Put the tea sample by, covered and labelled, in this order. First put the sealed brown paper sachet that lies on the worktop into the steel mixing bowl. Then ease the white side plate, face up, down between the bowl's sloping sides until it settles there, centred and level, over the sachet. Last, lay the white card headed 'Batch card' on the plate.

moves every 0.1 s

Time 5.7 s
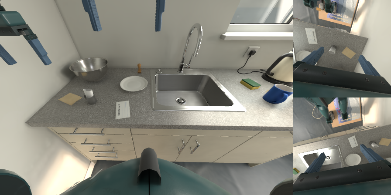C542 R492505313499600500400499501110e557471280 L406531332500600500400500502110e388489261

L500500500500500500495
L500503506501503501500
L499507514503509503490
L499510521504513505500
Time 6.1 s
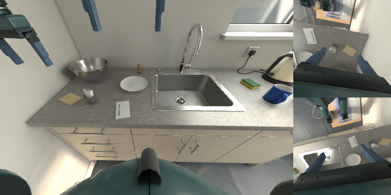C542 R492505313499600500400499501110e557471280 L406533337497600503401497511099e388489263

L500511524504515506493
L500512525504516506500
L499513525505516506494
L499512525505515505500
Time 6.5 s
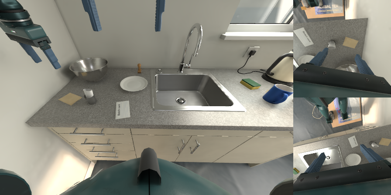C542 R492505313499600500400499501110e557471280 L406538348490599511407487534085e391489269

L499511525505515505494
L500512525505516506500
L500512525505516506493
L500512526505516506500
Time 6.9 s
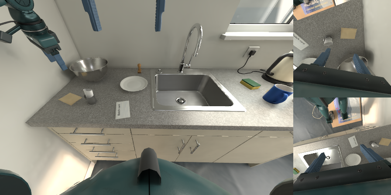C542 R492505313499600500400499501110e557471280 L406543359485597521420476554072e393491275

L500512525505515506494
L500511525505515505500
L500511525505516505494
L501512525505516506500
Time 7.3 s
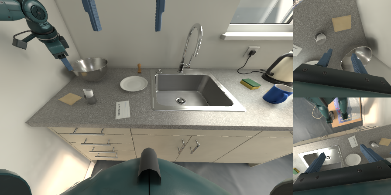C542 R492505313499600500400499501110e557471280 L406549371483593531438465570060e395494280

L501512525505515506493
L501511525505515506500
L501511525505516505494
L500511525505516505500
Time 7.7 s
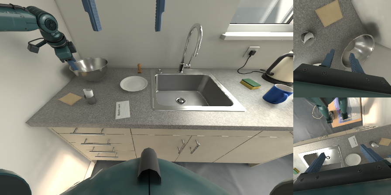C542 R492505313499600500400499501110e557471280 L406554382485589542459456580047e396498286

L500512525505515506497
L501510522504514505500
L501507517503511504500
L500504510502506502500
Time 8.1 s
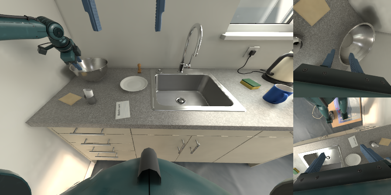C542 R492505313499600500400499501110e557471280 L407558390487586549478449583044e398502290

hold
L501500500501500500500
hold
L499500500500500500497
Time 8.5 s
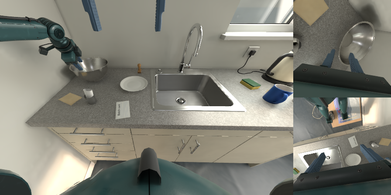C542 R492505313499600500400499501110e557471280 L407558391487586550479448583044e398503291

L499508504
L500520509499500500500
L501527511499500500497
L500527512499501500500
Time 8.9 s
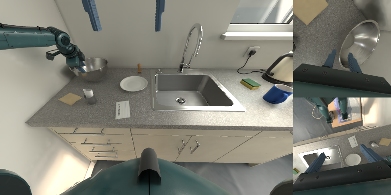C542 R492505313499600500400499501110e557471280 L407567395488586549479450584038e399506294

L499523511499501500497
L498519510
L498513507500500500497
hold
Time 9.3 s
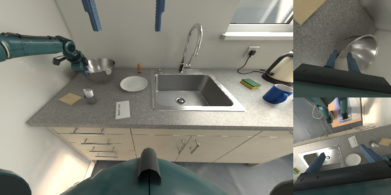C542 R492505313499600500400499501110e557471280 L406574398488587548480450584032e402512299

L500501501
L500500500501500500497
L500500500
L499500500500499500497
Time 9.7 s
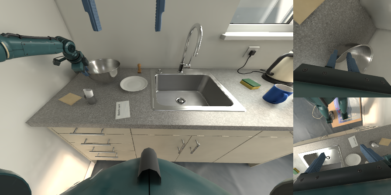C542 R492505313499600500400499501110e557471280 L406574399488586549480450584028e402512299

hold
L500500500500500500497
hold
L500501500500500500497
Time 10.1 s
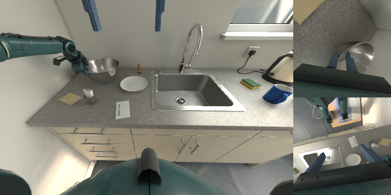C542 R492505313499600500400499501110e557471280 L406574399488586549480450584024e402512299

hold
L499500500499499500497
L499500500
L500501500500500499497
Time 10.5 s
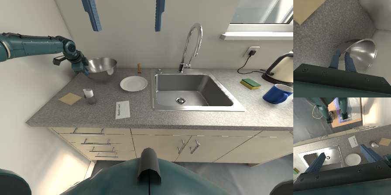C542 R492505313499600500400499501110e557471280 L406574399488587548479450584016e402512299

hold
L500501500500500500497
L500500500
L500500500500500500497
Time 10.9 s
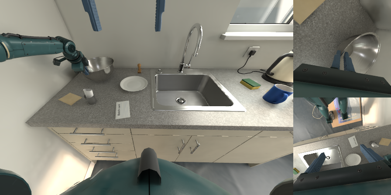C542 R492505313499600500400499501110e557471280 L406574399488586549480450584011e402512299

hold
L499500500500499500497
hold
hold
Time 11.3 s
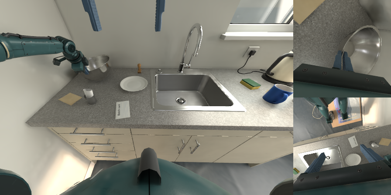C542 R492505313499600500400499501110e557471280 L406574399488586549479449584006e402512299

hold
L502501493
L503501486
L503500484
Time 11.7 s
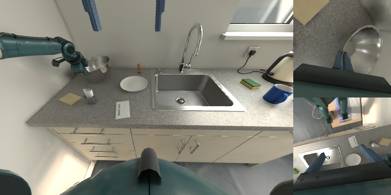C542 R492505313499600500400499501110e557471280 L407574396487586549479449584006e400510296

L504500484
L504501485
L504500486499500499526
L502500491
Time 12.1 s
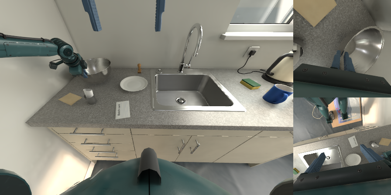C542 R492505313499600500400499501110e557471280 L409574389488586549479449584017e396507292

hold
hold
hold
hold
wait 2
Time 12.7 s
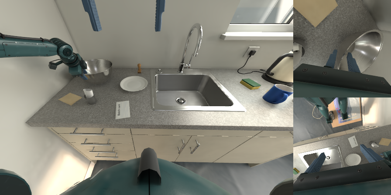C542 R492505313499600500400499501110e557471280 L409574388488587549479450584032e396507292

L501487493
L501477485500499500497
L491485475501495501500
L479503469502491501497
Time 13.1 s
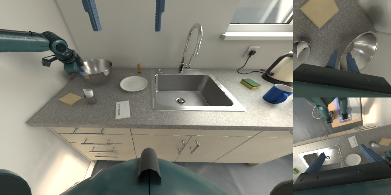C542 R492505313499600500400499501110e556471280 L407568382486586549476449583029e392503286

L472517468503489501500
L470524469503488501497
L470526470502488501500
L471525471502489501497
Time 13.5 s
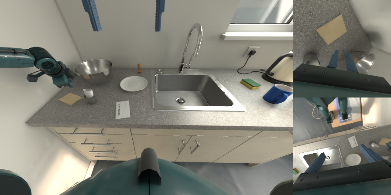C542 R492505313499600500400499501110e557471280 L394577368476583549463445575024e383505274

L477519477502491501500
L484513484501494501497
L492507492500497501500
L498503498500499501497
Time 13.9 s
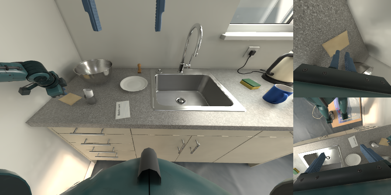C542 R492505313499600500400499501110e557471280 L387583360470582549457443570018e379509269

hold
L500500500500500500497
hold
L500500500500500500497
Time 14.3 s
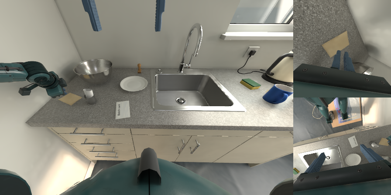C542 R492505313499600500400499501110e557471280 L387584360470582549457442569012e379509269

hold
L500500500500500500497
hold
L499502501
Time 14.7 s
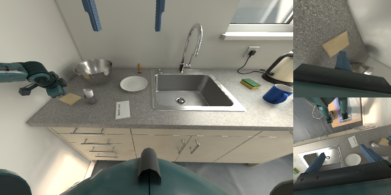C542 R492505313499600500400499501110e557471280 L387584360469582549457442569000e379509269

L495510507
L490518513500501500500
L489524515
L490525513
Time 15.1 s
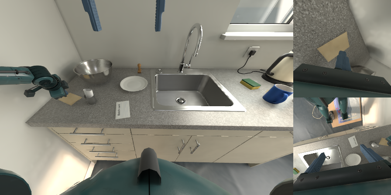C542 R492505313499600500400499501110e557471280 L384589364470582549457443570000e381511274

L494522509
L498518504
L500513501500501500500
L500509500
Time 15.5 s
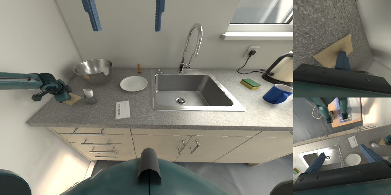C542 R492505313499600500400499501110e557471280 L382599367470582549458443570000e383514279

L500505500
hold
hold
L499503500
L499505500
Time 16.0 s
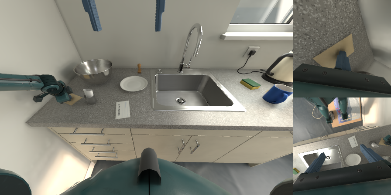C542 R492505313499600500400499501110e557471280 L381600368470582549458442570000e383514280

hold
hold
L499505500
L499505499
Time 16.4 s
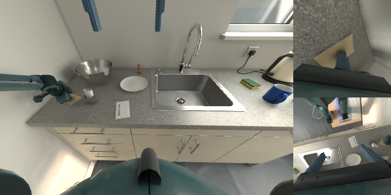C542 R492505313499600500400499501110e556471281 L382600368470582550458442570000e383514280

L501503492499506500500
L502501485499512500500
L504501480500515499500
L505501478500517499500
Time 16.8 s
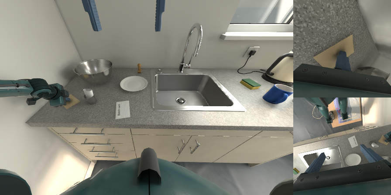C542 R492505313499600500400499501110e557471280 L383600361480582554471442577000e378515271

L505501478499517500500
L505501478499517500500e484516465
L505501478500517500500e485521464
L506501478500517500500e488522465
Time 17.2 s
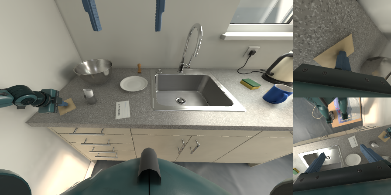C542 R492505313499600500400499501110e557471280 L385600351495582557493442581000e371522256

L507502480500516500500e495504477
L507502482499515500500e500487486
L505502480499514500500
L504502477499516500500
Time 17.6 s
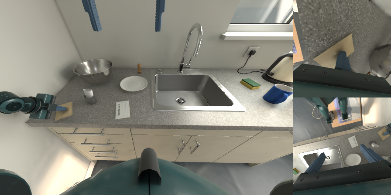C542 R492505313499600500400499501110e557471280 L388600344507581558510442581000e370519248

L503502476499516500500
L503501476499516500500
L503501478499515500500
L503501482499513500500
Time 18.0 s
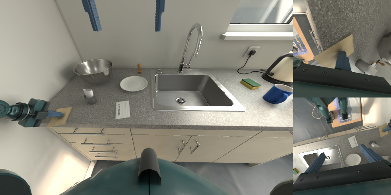C542 R492505313499600500400499501110e557471280 L390600333522582554531442575000e371515241

L503496486502507499500
L502486488506500497500
L501482487509494497508
L501488484511491497500
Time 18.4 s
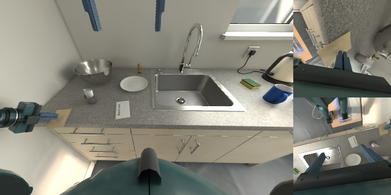C542 R492505313499600500400499501110e557471280 L391595327523575563527433569006e372511233

L501494482512489497509
L502496481512488497500
L502497481512489498505
L502497481512489498500
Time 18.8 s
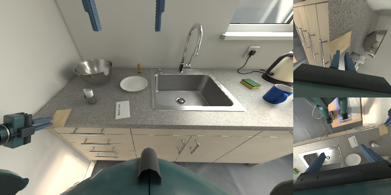C542 R492505313499600500400499501110e557471280 L392593319513560579513420559016e375509222

L502499481512489497505e503510476
L502500483512490497500e502513479
L502504488512490498509e498514491
L501509493512490499500
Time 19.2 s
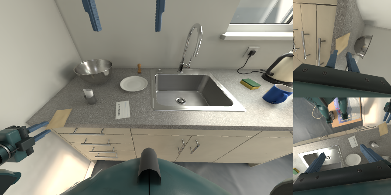C542 R492505313499600500400499501110e557471280 L393594312501544590501410544030e375514215

L500512496513490501510
L499514498514491501500
L499513498513491501507
L500511499511492501500
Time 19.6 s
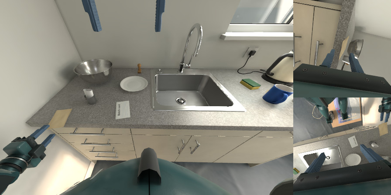C542 R492505313499600500400499501110e557471280 L393600311488525596497403525046e370524223

L500508499507495501500
L499503499503498500500
hold
L500500500
hold
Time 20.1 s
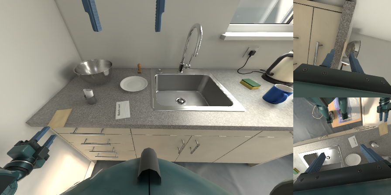C542 R492505313499600500400499501110e557471280 L392601311485521597497402520046e369528228

L500500506500499500497
L499500514500498500500
L499500519500497500497
L499500520500497500500
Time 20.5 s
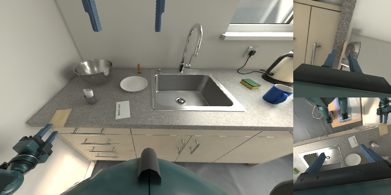C542 R492505313499600500400499501110e557471280 L392601316482521596496402520040e368531231

L499500515500497500497
L500500507
hold
hold
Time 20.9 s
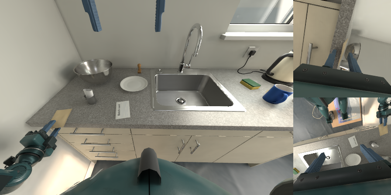C542 R492505313499600500400499501110e557471280 L392601320480521596496402520037e368533233

L500500500500500500497
hold
L500500500500500500497
hold
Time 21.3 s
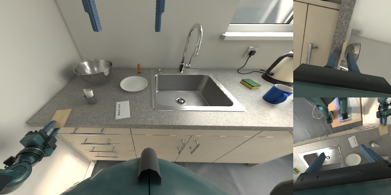C542 R492505313499600500400499501110e557471280 L392601320480521596496402520031e368533233

L500500500500500500497
hold
L500500500500500500497
hold
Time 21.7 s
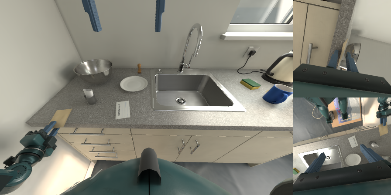C542 R492505313499600500400499501110e557471280 L392601320480521596496402520025e368533233

L500500500500500500497
hold
L500500500500500500497
hold
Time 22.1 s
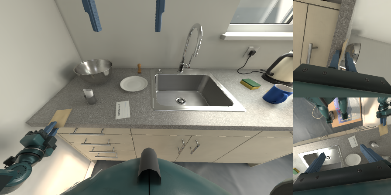C542 R492505313499600500400499501110e557471280 L392601320480520596496402520019e368533233

L500500500500500500497
hold
L500500500500500500497
hold
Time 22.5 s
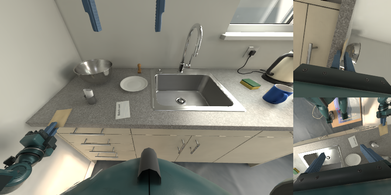C542 R492505313499600500400499501110e557471280 L392601320480520596496402520013e368533233

L500500500500500500497
hold
L500500500500500500497
hold
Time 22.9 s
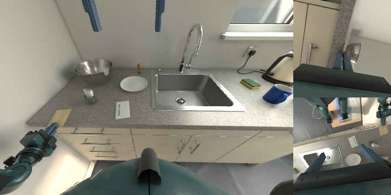C542 R492505313499600500400499501110e557471280 L392601320480520596496402520003e368533233

L500500500500500500497
hold
hold
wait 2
L500500500500500500507
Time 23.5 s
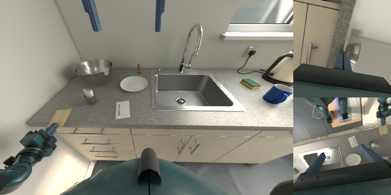C542 R492505313499600500400499501110e557471280 L392601320480520596496402520001e368533233

hold
hold
hold
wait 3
L501486501502504500500
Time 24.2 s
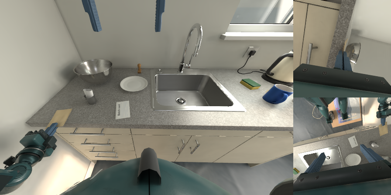C542 R492505313499600500400499501110e557471280 L392601320480520596496402520002e368533233

L502471503504508499500
L503463509506511499500e505483472
L503460517507513500500e506489476
L503459525508514500500
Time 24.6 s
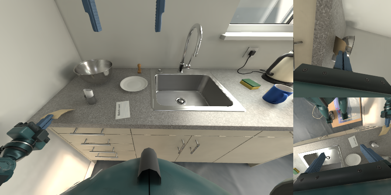C542 R492505313499600500400499501110e557471280 L393586324495513599498401512002e370526223

L503459529508514499500
L503457531509515499500
L504458530509515499500
L504459531508514499500
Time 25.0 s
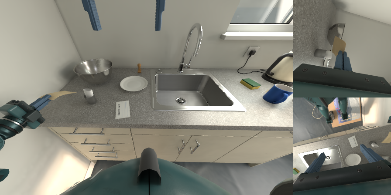C542 R492505313499600500400499501110e557471280 L395567338518500598498400500002e370526222

L504459532507513499500
L505463534504511499500
L506469537500507499500
L508476542495502500500
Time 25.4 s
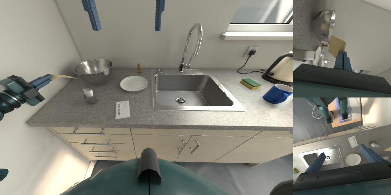C542 R492505313499600500400499501110e557471280 L397550353533494594497400495002e368530231

L509484545491498501500
L509492542488495501500
L508498539485491501500
L507500535485490501500
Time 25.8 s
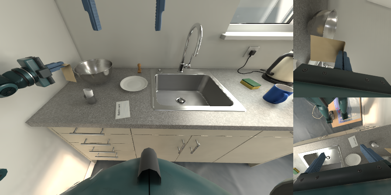C542 R492505313499600500400499501110e557471280 L400546370528508596498400509002e368537246

L508502533485490501500e506511540
L509504532485490502500
L509503532485490502500
L508504531485490501500
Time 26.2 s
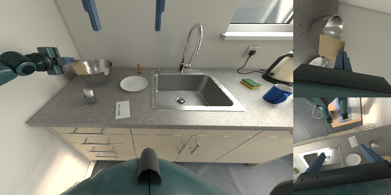C542 R492505313499600500400499501110e557471280 L404547387511533594497406533002e372541265

L508504531485490502500
L508503530486490502500
L509503530486490502500
L509503530485491502500
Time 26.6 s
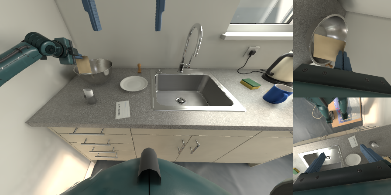C542 R492505313499600500400499501110e557471280 L407548401497553585492415553002e384540286

L508503529486491502500
L507502524488492502500
L505501517491494501500
L503500509496497501500
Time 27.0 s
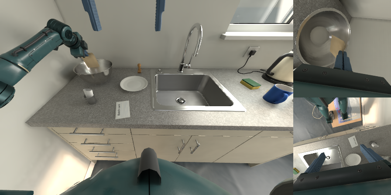C542 R492505313499600500400499501110e556471280 L410549411486568572486426566002e400535302

L501501502499499501500
hold
L500500500
hold
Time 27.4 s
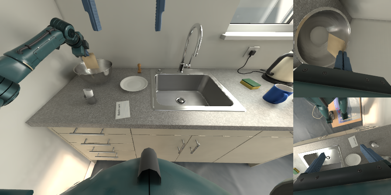C542 R492505313499600500400499501110e557471280 L410549412485568572486427567002e401534303

hold
hold
hold
hold
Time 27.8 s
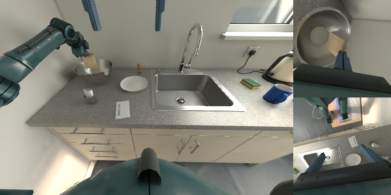C542 R492505313499600500400499501110e557471280 L410549412485568572486427567002e401534303

hold
hold
hold
hold
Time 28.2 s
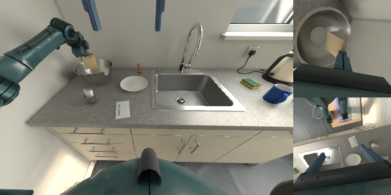C542 R492505313499600500400499501110e557471280 L410549412485568572486427567002e401534303

hold
hold
hold
hold
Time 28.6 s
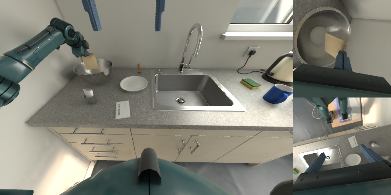C542 R492505313499600500400499501110e557471280 L410549412485568572486427567002e401534303

hold
hold
hold
hold
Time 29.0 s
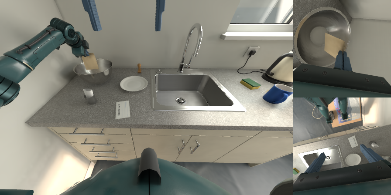C542 R492505313499600500400499501110e557471280 L410549412485568572486427567002e401534303

hold
hold
hold
hold
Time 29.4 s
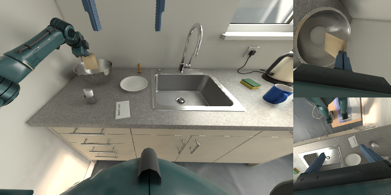C542 R492505313499600500400499501110e557471280 L410549412485568572486427567002e401534303

hold
hold
hold
hold
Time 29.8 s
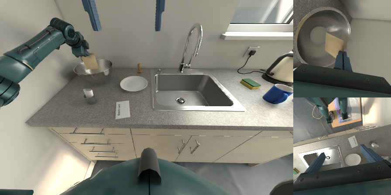C542 R492505313499600500400499501110e557471280 L410549412485568572486427567002e401534303

hold
hold
hold
hold
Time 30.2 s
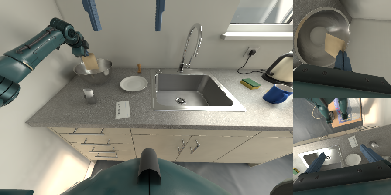C542 R492505313499600500400499501110e557471280 L410549412485568572486427567002e401534303

hold
hold
hold
hold
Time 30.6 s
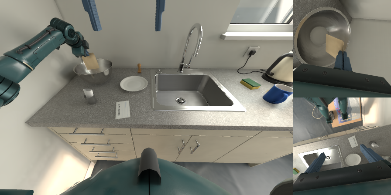C542 R492505313499600500400499501110e557471280 L410549412485568572486427567002e401534303

hold
hold
hold
hold
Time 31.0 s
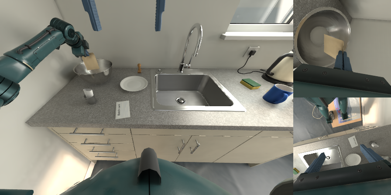C542 R492505313499600500400499501110e557471280 L410549412485568572486427567002e401534303

hold
hold
hold
hold
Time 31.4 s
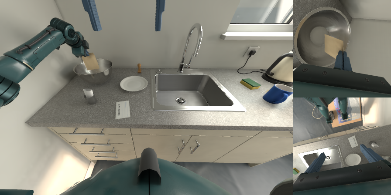C542 R492505313499600500400499501110e557471280 L410549412485568572486427567002e401534303

hold
hold
hold
hold
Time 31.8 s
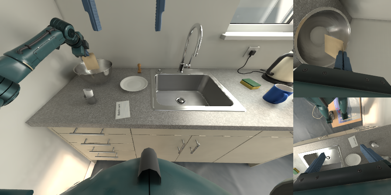C542 R492505313499600500400499501110e557471280 L410549412485568572486427567002e401534303

hold
hold
hold
hold
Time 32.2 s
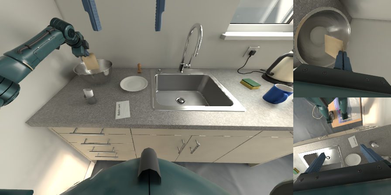C542 R492505313499600500400499501110e557471280 L410549412485568572486427567002e401534303

hold
hold
hold
hold
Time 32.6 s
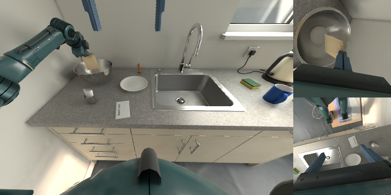C542 R492505313499600500400499501110e557471280 L410549412485568572486427567002e401534303

hold
hold
hold
hold
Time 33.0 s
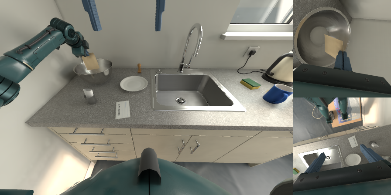C542 R492505313499600500400499501110e557471280 L410549412485568572486427567002e401534303

hold
hold
hold
hold
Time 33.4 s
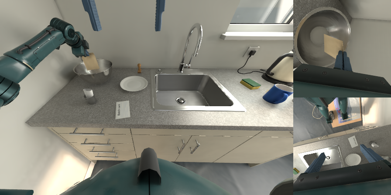C542 R492505313499600500400499501110e557471280 L410549412485568572486427567002e401534303

hold
hold
hold
hold
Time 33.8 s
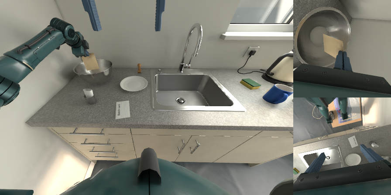C542 R492505313499600500400499501110e557471280 L410549412485568572486427567002e401534303

hold
hold
hold
hold
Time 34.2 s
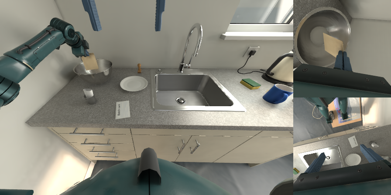C542 R492505313499600500400499501110e557471280 L410549412485568572486427567002e401534303

hold
hold
hold
hold
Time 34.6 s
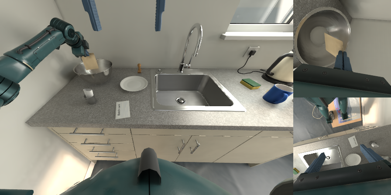C542 R492505313499600500400499501110e557471280 L410549412485568572486427567002e401534303

hold
hold
hold
hold
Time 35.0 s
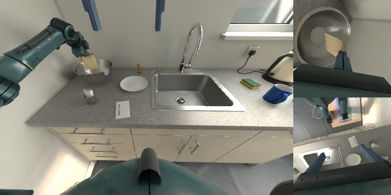C542 R492505313499600500400499501110e557471280 L410549412485568572486427567002e401534303

hold
hold
L498511510502500500500
L497522521504500501500
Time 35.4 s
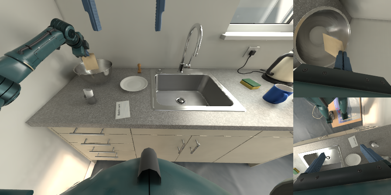C542 R492505313499600500400499501110e557471280 L410551414485567572486426566002e402535304

L496529528505500501500
L496531529505500501500
L496531529506500501500
L497531526505500501500
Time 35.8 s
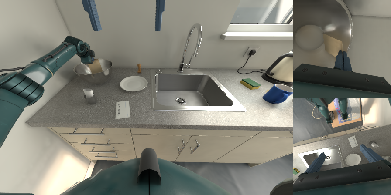C542 R492505313499600500400499501110e557471280 L408562424485563576487422562002e412540309

L498529516
L499526506500500501500
L501523496496500500500
L503522489492500498500
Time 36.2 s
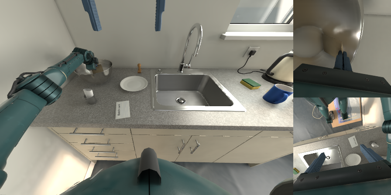C542 R492505313499600500400499501110e557471280 L408576430484562577488422561002e420543312

L503518483487500497500
L504513478484500497500
L505507478485500497500
L504503481487500497540
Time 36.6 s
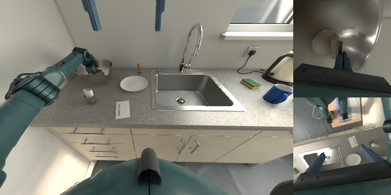C542 R492505313499600500400499501110e557471280 L410582421487577562485437576002e419543312

L502501489492500498540
L501501496497500499540
L500501499499500500540
L500500500500500500540
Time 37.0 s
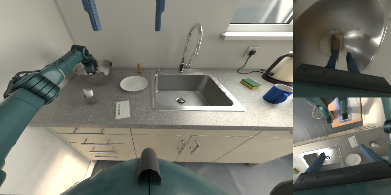C542 R492505313499600500400499501110e557471280 L410583418489582556484443580033e419542312

L500500500500500500533
L500500500
hold
hold
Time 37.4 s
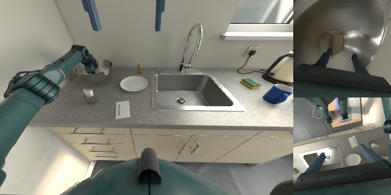C542 R492505313499600500400499501110e557471280 L410583418489582556484443580066e420542312

hold
hold
hold
L502485491e479497493
L504471482e464494486
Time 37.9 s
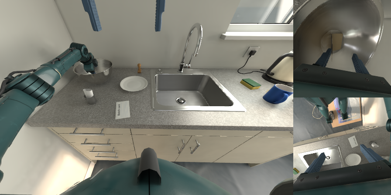C542 R492505313499600500400499501110e557471280 L411578415488582556484443580066e416542311

L503465477e465491483
L504462479
L503467484
L501483492
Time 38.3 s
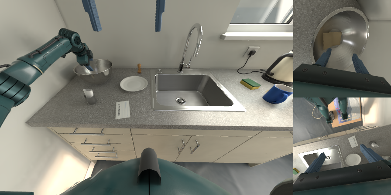C542 R492505313499600500400499501110e557471280 L412564408488582556484442580066e404537305

L500496498
hold
hold
L509487498502498501497
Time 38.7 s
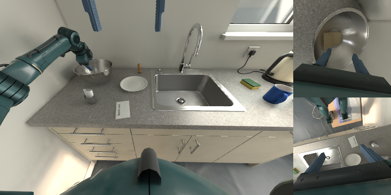C542 R492505313499600500400499501110e557471280 L413563407488582556483443580066e404537305

L519477495504496501500
L531485491505495501497
L541501488505494502497
L545511488506494502497
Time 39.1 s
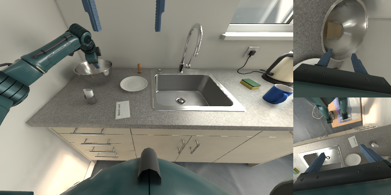C542 R492505313499600500400499501110e557471280 L425558404482577561479437575060e404537305

L545514488506495502497
L543518488505494502497
L537524490505494502497e514511507
L520536497505495501497e507515502
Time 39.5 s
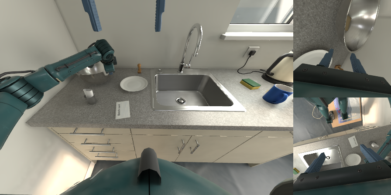C542 R492505313499600500400499501110e556471280 L445569398473570566475429565053e409542308

L500543503504496501497
L489540506503497501497
L486531508502498501497
L485516508501499500497
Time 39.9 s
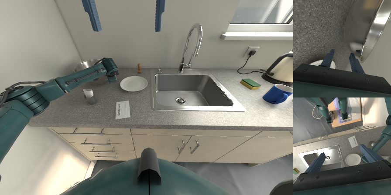C542 R492505313499600500400499501110e557471280 L441584402469567568473426561047e409549307

L486505507500500500497
L486503506500500500497
L488502506500500500497
L492501504499500500497
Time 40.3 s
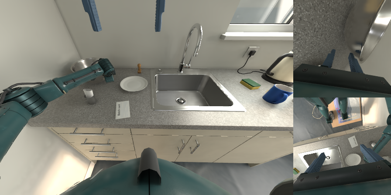C542 R492505313499600500400499501110e557471280 L436584404469566568473425561041e408550306

L497501501499500500497
L499501500500500499497
L499502500500500499497
L499501500499500500497
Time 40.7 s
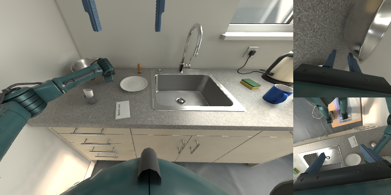C542 R492505313499600500400499501110e557471280 L436584404470566569473425561036e408550306

L499501500499500500497
L499501501499499500497
L499502500500499500497
L499502500500500500497
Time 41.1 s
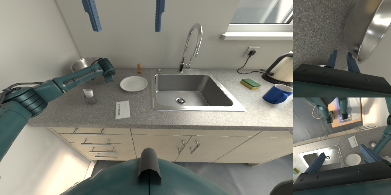C542 R492505313499600500400499501110e557471280 L436584404470566568473425560030e408550306

L501502499499500500495
L513500493
L528498485500501500500
L539496478503503501500e504501502
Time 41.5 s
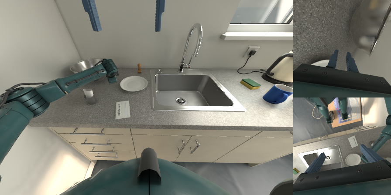C542 R492505313499600500400499501110e557471280 L444584399470566569474425561026e409550306

L544496474504503501500e506501503
L545496473505504501500e509504504
L545497473506505502500e510504504
L544497473506505502500
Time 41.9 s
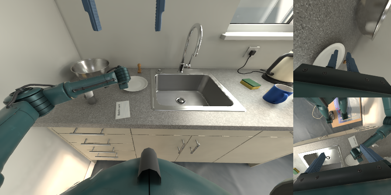C542 R492505313499600500400499501110e557471280 L464582387473559576480419555026e412552308

L545497473505505502500
L545498473505505502500
L543498474506505502500
L533498480505504502500
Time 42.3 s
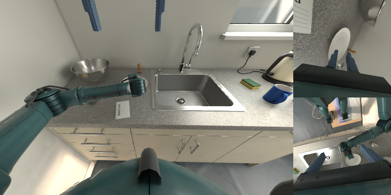C542 R492505313499600500400499501110e557471280 L483581375478551583486414550026e421554311

L522498487503503501500
L512499493
hold
hold
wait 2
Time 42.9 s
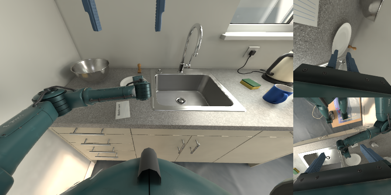C542 R492505313499600500400499501110e557471280 L487581373479550584488413548026e425555312

L497513506
L495526512e499507498
L495530514
L495527514
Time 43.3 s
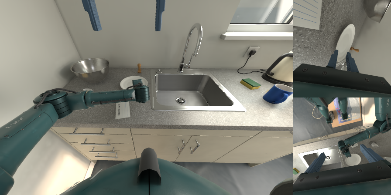C542 R492505313499600500400499501110e557471280 L486590377479550584487413548026e425558311

L496519512
L497511510
L498505509
L498503509
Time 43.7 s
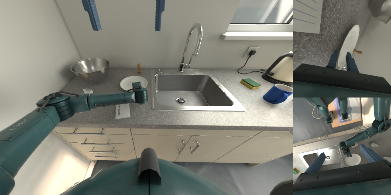C542 R492505313499600500400499501110e557471280 L484595382479550584487413548026e426560310

hold
hold
L500499500
L499500501500500500474
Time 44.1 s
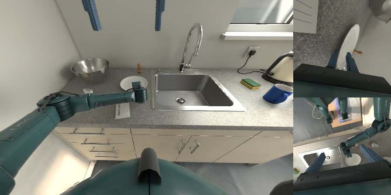C542 R492505313499600500400499501110e557471280 L484596384479550584487413548026e426560310

hold
L500500500
hold
hold
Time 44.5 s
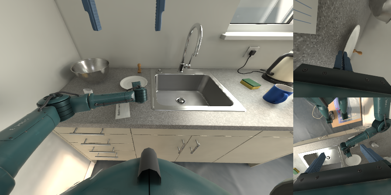C542 R492505313499600500400499501110e557471280 L484596384479550584487413549004e426560310

hold
hold
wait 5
L500487500
L498474500
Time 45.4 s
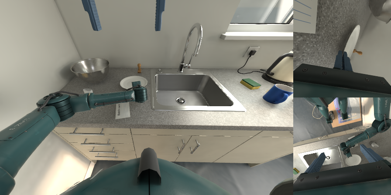C542 R492505313499600500400499501110e557471280 L484594383479551583487414549003e426559310

L492463502500500500500
L486458504498500500500e487477502
L482455505498500500500e485474501
L481455505498500500500e484475499
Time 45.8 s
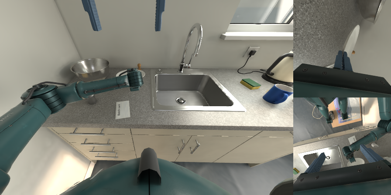C542 R492505313499600500400499501110e557471280 L478577385480555581487416553003e420550311

L479455505498500499500
L477456506498500499500
L473460508498500499500
L468464509498500499500
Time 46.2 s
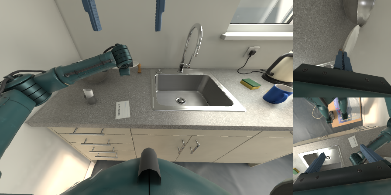C542 R492505313499600500400499501110e557471280 L468558388481560578486420558003e413541310

L461470510497500500500
L457478511497500500500
L455486512497499499500
L453492512498499499500
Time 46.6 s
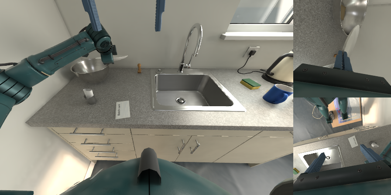C542 R492505313499600500400499501110e557471280 L449548392483565574485424564003e405536305

L452497512498500500500e481497486
L452501512498500500500e484497489
L453502512498499500500e488499491
L453503512498500500500e490501493
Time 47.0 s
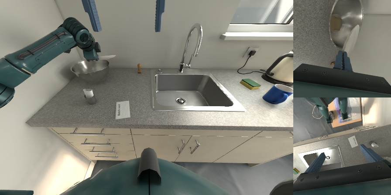C542 R492505313499600500400499501110e557471280 L428549398483570570484428568003e398535300

L453502513498500499500e493500494
L455502511498499499500e495498496
L467500508499499500500e498499498
L479499505500500501500e499497500
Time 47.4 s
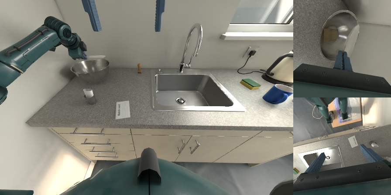C542 R492505313499600500400499501110e557471280 L409550403485573566483432571003e396535299

L490499503
hold
hold
hold
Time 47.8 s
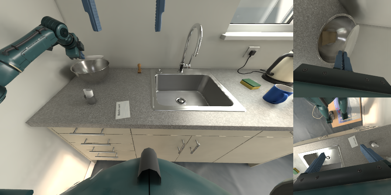C542 R492505313499600500400499501110e557471280 L407551404484573566483432571003e396534299

L500508500
L501518500
L500525500
L500528500
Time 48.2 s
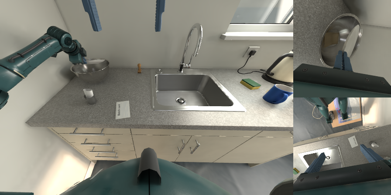C542 R492505313499600500400499501110e557471280 L407560404484573566483432571003e395538298

L501528500
L501525500
L500520500
L499514500
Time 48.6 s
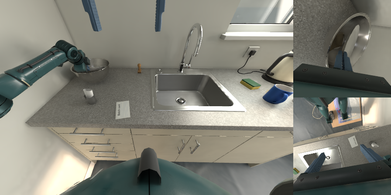C542 R492505313499600500400499501110e557471280 L407570404484573566483432571003e394543297

L499508501
L499506503501500500519
L500502504
L500501503
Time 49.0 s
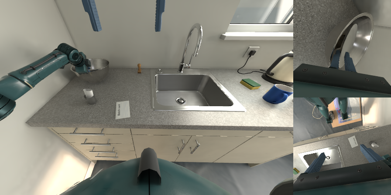C542 R492505313499600500400499501110e557471280 L406573405484573566483432571021e394544297

L499501503
L499502503499500500500
L500504501494500499500
L501506499490500498500
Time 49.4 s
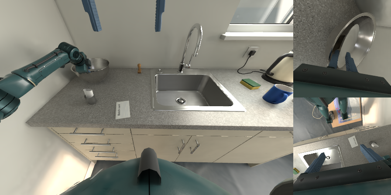C542 R492505313499600500400499501110e557471280 L406574406485577562482436575022e396544299

L500507499487500497500
L500507498486500497500
L500507498486499497500
L500507498486499497500
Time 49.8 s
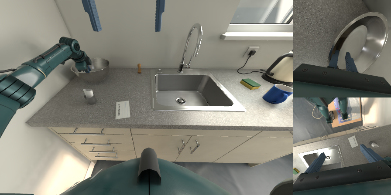C542 R492505313499600500400499501110e557471280 L406577405489589544479455587022e406540306

L500507498488500497500
L500507498490500497500
L500505499494500499500
L500502500498500500500
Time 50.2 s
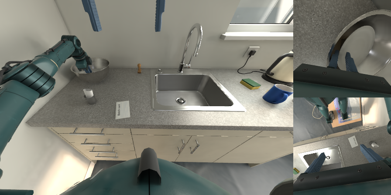C542 R492505313499600500400499501110e557471280 L407579404493595532479467592022e420535313

hold
hold
L501476493
L503451485
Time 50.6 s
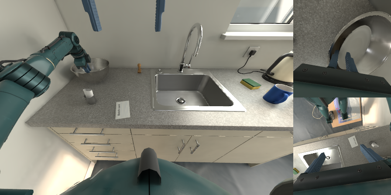C543 R492505313499600500400499501110e557471280 L407572402493595532479468592023e417534311

L504439480
L505441480e483476488
L505443481
L502473492
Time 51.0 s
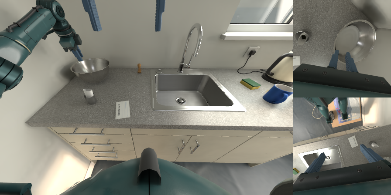C542 R492505313499600500400499501110e557471280 L409547394492594533479467592022e409524307

L498518508
L496534514
L497519508
hold
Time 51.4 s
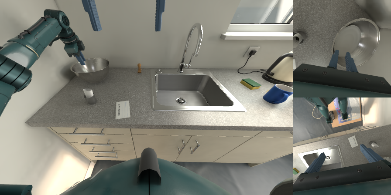C542 R492505313499600500400499501110e557471280 L408557398493595532478467592022e411527308

hold
L500500500
hold
L499503500500501500492
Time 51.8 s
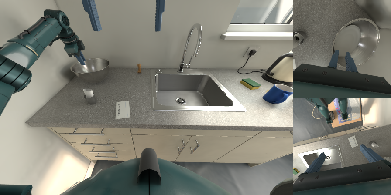C542 R492505313499600500400499501110e557471280 L408556398493594532479467592022e411527308

L497514501499504500500
L494526503497507500487
L491533504496509499500
L491533504496509499494
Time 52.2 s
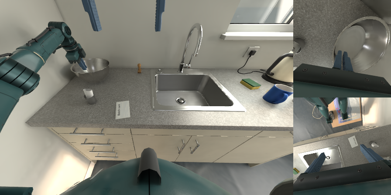C542 R492505313499600500400499501110e557471280 L405568399497596528489472595001e413530310

L494529502497507500500
L496525501498506500500
L497520500
L499515501
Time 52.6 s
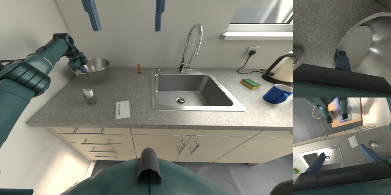C542 R492505313499600500400499501110e557471280 L403578399499597526496474596000e418533312

L499513502
L500511503501500500500
L499509503502500500500
L499510503503500500500
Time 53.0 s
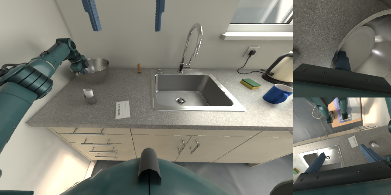C542 R492505313499600500400499501110e557471280 L403582400499596527496473596000e418536312

L499511504503500501500
L499510505
L500509505502500500500
L501508505503500500500
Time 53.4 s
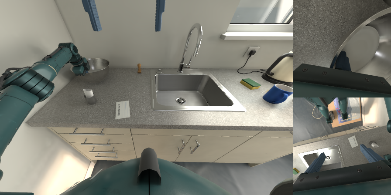C542 R492505313499600500400499501110e556471280 L403587403498595532496468595000e417538312

hold
L500502501
hold
hold
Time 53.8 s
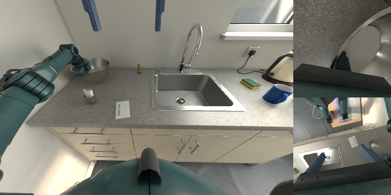C542 R492505313499600500400499501110e557471280 L403588403498595533496467594000e417539311

L500502501
L500504502
hold
hold
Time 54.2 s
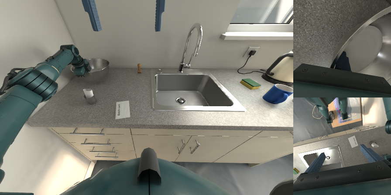C542 R492505313499600500400499501110e557471280 L403589404498595532496468594000e419539312

L500501500
hold
hold
L500486498501502501500
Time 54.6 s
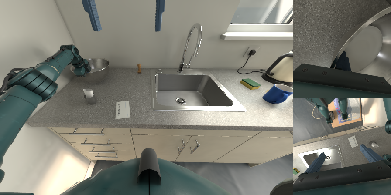C542 R492505313499600500400499501110e557471280 L403588404498595532496467594000e419539312

L500470495501504502500
L499458493501505503500
L501452492501506504510e484480492
L507456488501508505507
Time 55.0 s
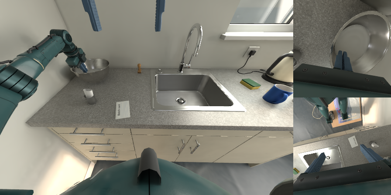C542 R492505313499600500400499501110e557471280 L404569400496594535506466594006e410534308

L513464482501511507511
L520482478502513508500
L526499475502514508517
L529508474502515509500
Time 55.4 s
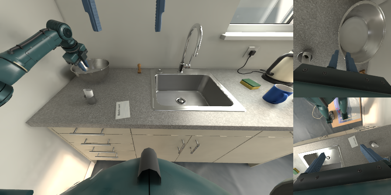C542 R492505313499600500400499501110e557471280 L413563390491592539529465589024e398534301

L530510474502515509511
L531510473501515509500
L531510474501515509511e490502491
L531510474502515509500
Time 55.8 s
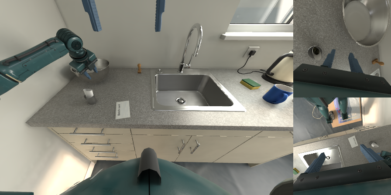C542 R492505313499600500400499501110e557471280 L427567378487589545554469578043e392537295

L531509474502515509511
L531510474501515509500
L531510474501515509511
L530509474502514509500
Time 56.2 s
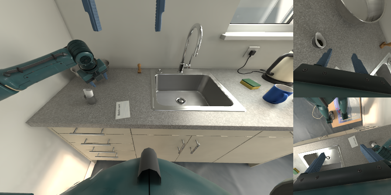C542 R492505313499600500400499501110e557471280 L440571366485585551574476563063e390539293

L531509474502514509511
L531509474502515509500
L531509474501515509511
L531509473501514509500
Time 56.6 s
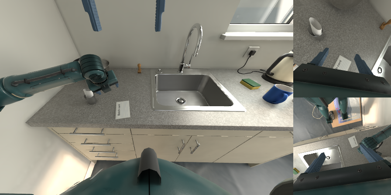C542 R492505313499600500400499501110e557471280 L454575354485581557589486544083e392540296

L531509474502514509510
L531509474502515509500
L529509475502514509504
L522507481501510507500
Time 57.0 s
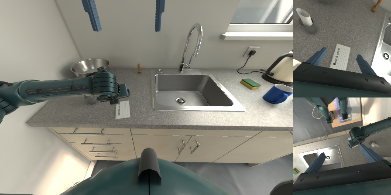C542 R492505313499600500400499501110e557471280 L467579343487577562597498523096e399541301

L515504488500507504500
L507501495
hold
L500500500500500500500
hold
L499502501
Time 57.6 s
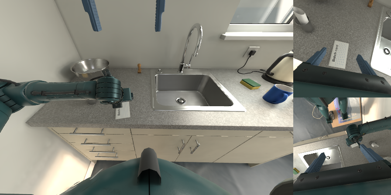C542 R492505313499600500400499501110e557471280 L470580341488577563598500519096e402542303

L498512506e499500499
L497522512e498506498
L497528514500501500500
L497532513
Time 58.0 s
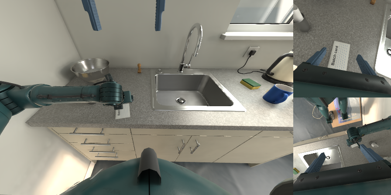C542 R492505313499600500400499501110e557471280 L469586345488577563598500519096e401544302

L498528508
L499521504
L500515501
L500510500
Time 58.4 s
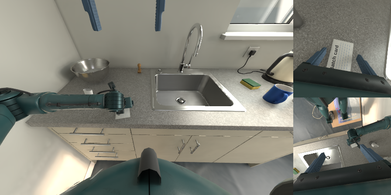C542 R492505313499600500400499501110e557471280 L468598348488577563598500518096e401549302

L500505500
hold
hold
L500500500500500500497
L500499500
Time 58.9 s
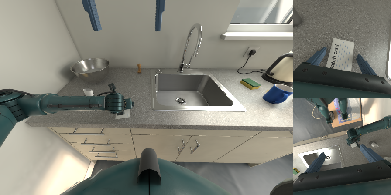C542 R492505313499600500400499501110e557471280 L468599348488577563598500518094e401550301

hold
L500500500500500500497
L500500500
L500500500500500500497
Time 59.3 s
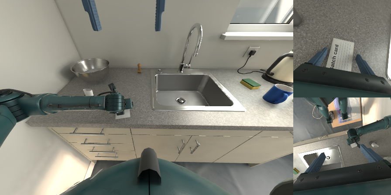C542 R492505313499600500400499501110e557471280 L468599348488577563598500518090e401550301

hold
L500500500500500500497
hold
L500500500500500500497
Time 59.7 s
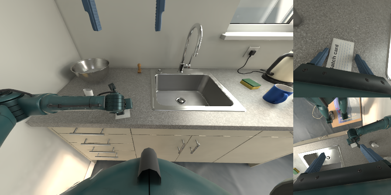C542 R492505313499600500400499501110e557471280 L468599348488577563598500518084e401550301

hold
L500500500500500500497
hold
L500498500500500500497
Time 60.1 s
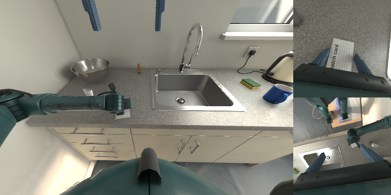C542 R492505313499600500400499501110e557471280 L468599348488577563598500518078e401550301

L498488502
L495476505
L488469514501500500500
L479467524502500500500
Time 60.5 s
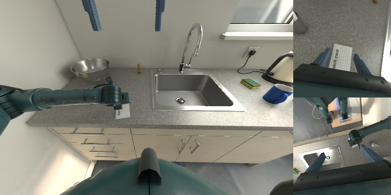C542 R492505313499600500400499501110e557471280 L465590351488576564598500518075e398545300

L475467530502499500500
L473466532502499501500
L473466531502499501500
L473466531
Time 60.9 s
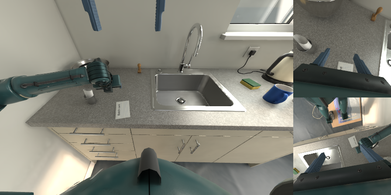C542 R492505313499600500400499501110e557471280 L455577363487575565598500519075e393538297

L471468532502499500500
L471470534503499500500
L470474535503500501500
L468478536502500501500
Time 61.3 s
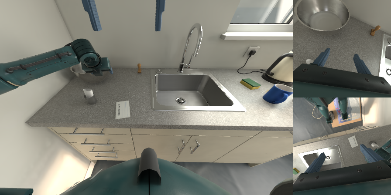C542 R492505313499600500400499501110e557471280 L441562380486572568598500520075e391534295

L467484538502499501500
L466489539502499501500e504495503
L465496539503499500500e507497507
L465501540503499500500
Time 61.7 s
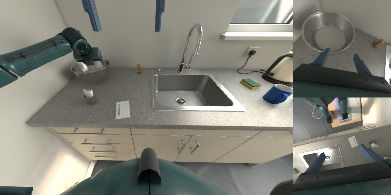C542 R492505313499600500400499501110e557471280 L425557397485571569598500522075e393532297

L466507540502500501500
L466510540502500501500
L467512538503499501500
L469511536
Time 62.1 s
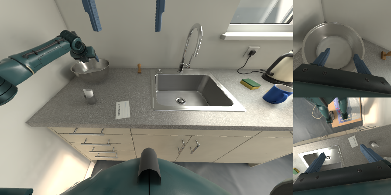C542 R492505313499600500400499501110e557471280 L410560415484568571598500522075e401534303

L476509529502499501500
L484507520
L492504510
hold
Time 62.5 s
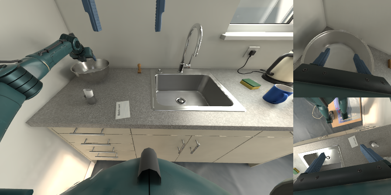C542 R492505313499600500400499501110e557471280 L402563424483567572597500523075e412534309

hold
L500501500
hold
L506498494
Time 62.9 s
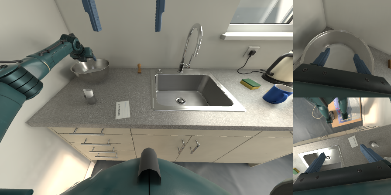C542 R492505313499600500400499501110e557471280 L402563424483567572597500523075e412534309

L517493483499501499500
L525493472498501499500
L531495463
L534500460498501500503e473496480
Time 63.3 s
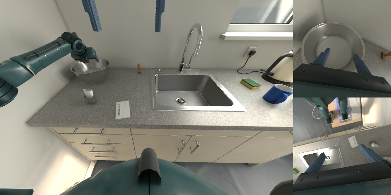C542 R492505313499600500400499501110e557471280 L414560410484568571598500522075e400534302

L535505458497501499500
L534507459497501499505
L534508459
L534510458497500499500
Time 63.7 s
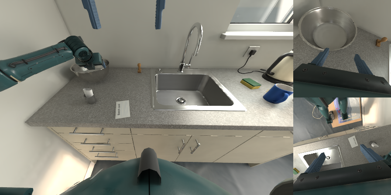C542 R492504313499600500400499501110e556471280 L429563392485570570598500521080e392533295

L534511459497500499500
L535513459497501499503
L534514459
L533515460497501500500
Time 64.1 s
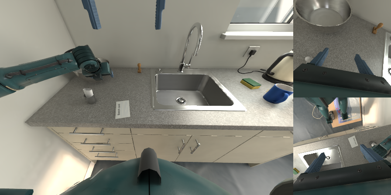C542 R492504313499600500400499501110e556471280 L444568373486572568598500520083e390535293

L533517460497501500500
L533518460497501499504
L533519460
L533520460498501500500
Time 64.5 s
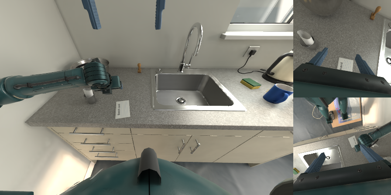C542 R492504313499600500400499501110e556471280 L458576355488575566598500519087e393538296

L532519462497501500500
L527517467497500499503e516505513
L520512476
L512508485
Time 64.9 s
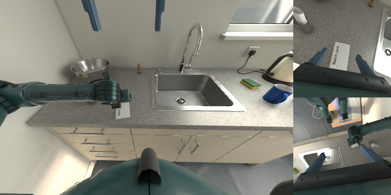C542 R492505313499600500400499501110e557471280 L469583343488576564598499519090e400541302

L505504494
hold
hold
hold
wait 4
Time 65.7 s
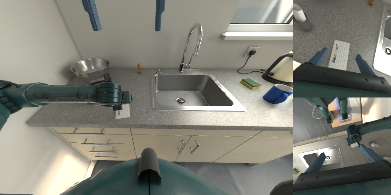C542 R492505313499600500400499501110e557471280 L469584342488576563598500519090e401542303

L498510507
L497521513500500500497
L497527513
L497527512
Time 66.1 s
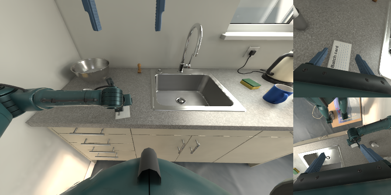C542 R492505313499600500400499501110e557471280 L468593347488577563598500519087e401545302

L498522507
L499518503
L500513500
L500510500
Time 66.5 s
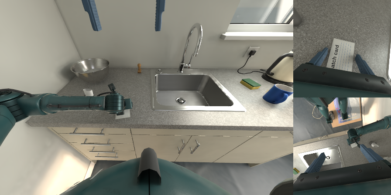C542 R492505313499600500400499501110e557471280 L468600348488576563598500519087e401549301

hold
hold
L500505500499501500500
hold
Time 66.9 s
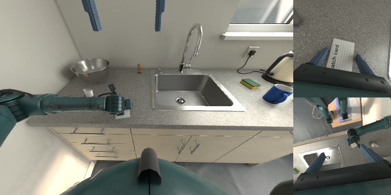C542 R492505313499600500400499501110e557471281 L468600349488576564598500518087e401550302

hold
L500503500
L500501500499500500497
hold
hold
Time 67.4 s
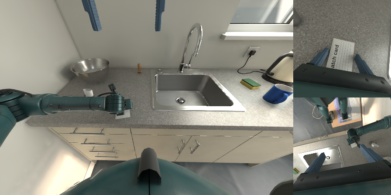C542 R492505313499600500400499501110e557471280 L468600348488576564598500518084e401550301

L500501500499500500497
hold
L500501500500500500497
hold
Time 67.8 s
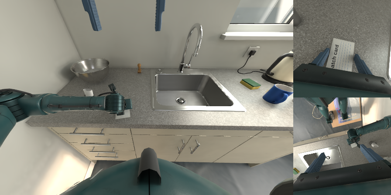C542 R492505313499600500400499501110e557471280 L468600348488576563598500518078e401550302

L500501500500500500497
hold
hold
L498488502
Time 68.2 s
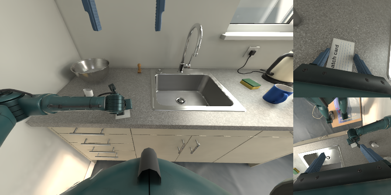C542 R492505313499600500400499501110e557471280 L468600348488576564598500518076e401550302

L495476505
L487468515
L479467524501499500500
L475466530502499500500
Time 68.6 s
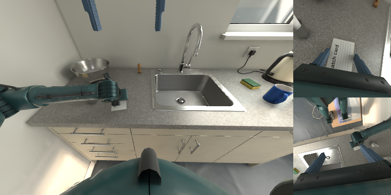C542 R492505313499600500400499501110e557471280 L463587354488576564598500519076e397543300

L474465531502500500500
L473465531502499501500
L473466531502499501500
L472467533503500500500
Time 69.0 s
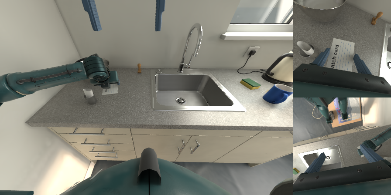C542 R492505313499600500400499501110e557471280 L451572368487574566598500520076e392536296

L471469533
L469472535502499501500
L469477536503499501500
L468484537e502492501
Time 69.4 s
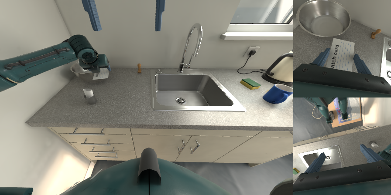C542 R492505313499600500400499501110e557471280 L437560384486572568598500520076e392533295

L466489539502499501500
L465495540503499501500
L465501540503499500500
L465507540502499500500
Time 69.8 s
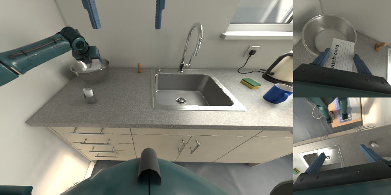C542 R492504313499600500400499501110e556471280 L422556402485570570598500522076e395531298

L467511539502499501500
L467512539503500501500
L468511538503500501500
L475510529
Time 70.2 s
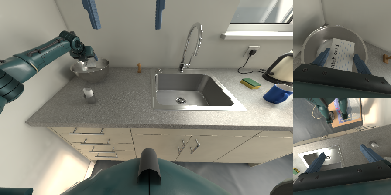C542 R492504313499600500400499501110e556471280 L407561419484568572598500522076e405533306

L484507519501499501500
L493503510
L499501503
hold
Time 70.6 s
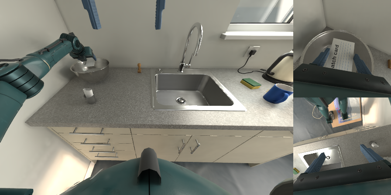C542 R492504313499600500400499501110e556471280 L402562424483567572597500523076e413534310

hold
hold
hold
L501501500
hold
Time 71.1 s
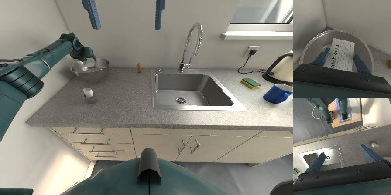C542 R492504313499600500400499501110e556471280 L402563424483567572597500523076e413534310

hold
hold
L500514501
L500528503
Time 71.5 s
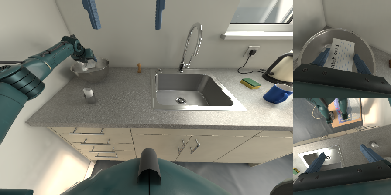C542 R492504313499600500400499501110e556471280 L402565424483567572597500523076e413535310

L500536505
L500536505
L500529503
L500521502
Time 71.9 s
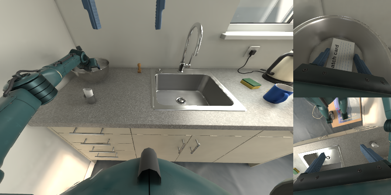C542 R492504313499600500400499501110e556471280 L402581426483567572597500523076e418542312

L500517501
L500514500500500500510
L499508500
hold
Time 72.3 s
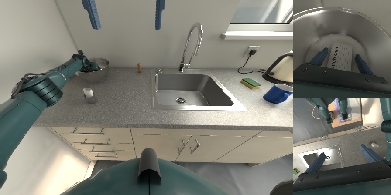C542 R492504313499600500400499501110e556471280 L402586427483567572597500523086e420544312

L501500500
hold
hold
hold
L501486495
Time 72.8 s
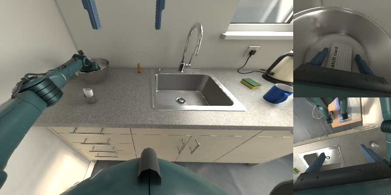C542 R492504313499600500400499501110e556471280 L402586427483567572597500523086e420544312

L502472489e464486486
L503462483
L505457480
L505457477
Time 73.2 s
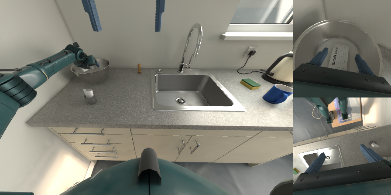C542 R492505313499600500400499501110e557471280 L404571420483567572597500523086e405538305

L506458473500501499506
L508463466
L510472460500500500506
L510477456
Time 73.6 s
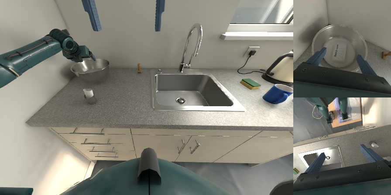C542 R492505313499600500400499501110e557471280 L407555405483566573597500522097e392533295

L510480457499500500503e476491473
L508484464
L506489473
L504494486
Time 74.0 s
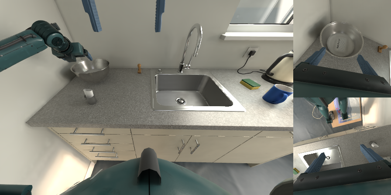C542 R492505313499600500400499501110e557471281 L411548389483566573597501523100e384530286

hold
L501500500
hold
hold
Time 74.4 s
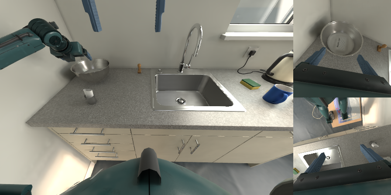C542 R492505313499600500400499501110e557471280 L411548388483567572597500523100e383530285

L500500500
hold
hold
hold
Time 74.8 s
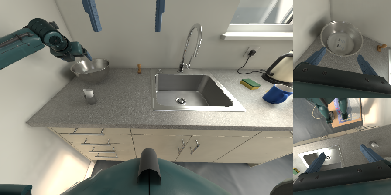C542 R492505313499600500400499501110e557471280 L411548388483567572597500522100e383530286

hold
hold
hold
hold
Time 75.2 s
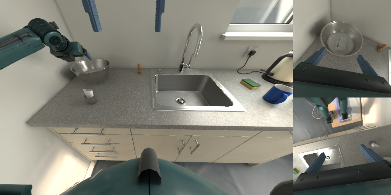C542 R492505313499600500400499501110e557471280 L411548388483567572597500522100e383530285

hold
hold
hold
hold
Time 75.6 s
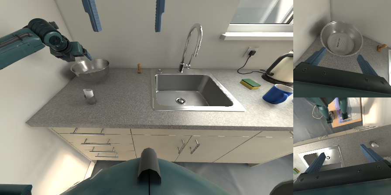C542 R492505313499600500400499501110e557471280 L411548388483567572597500522100e383530285

done
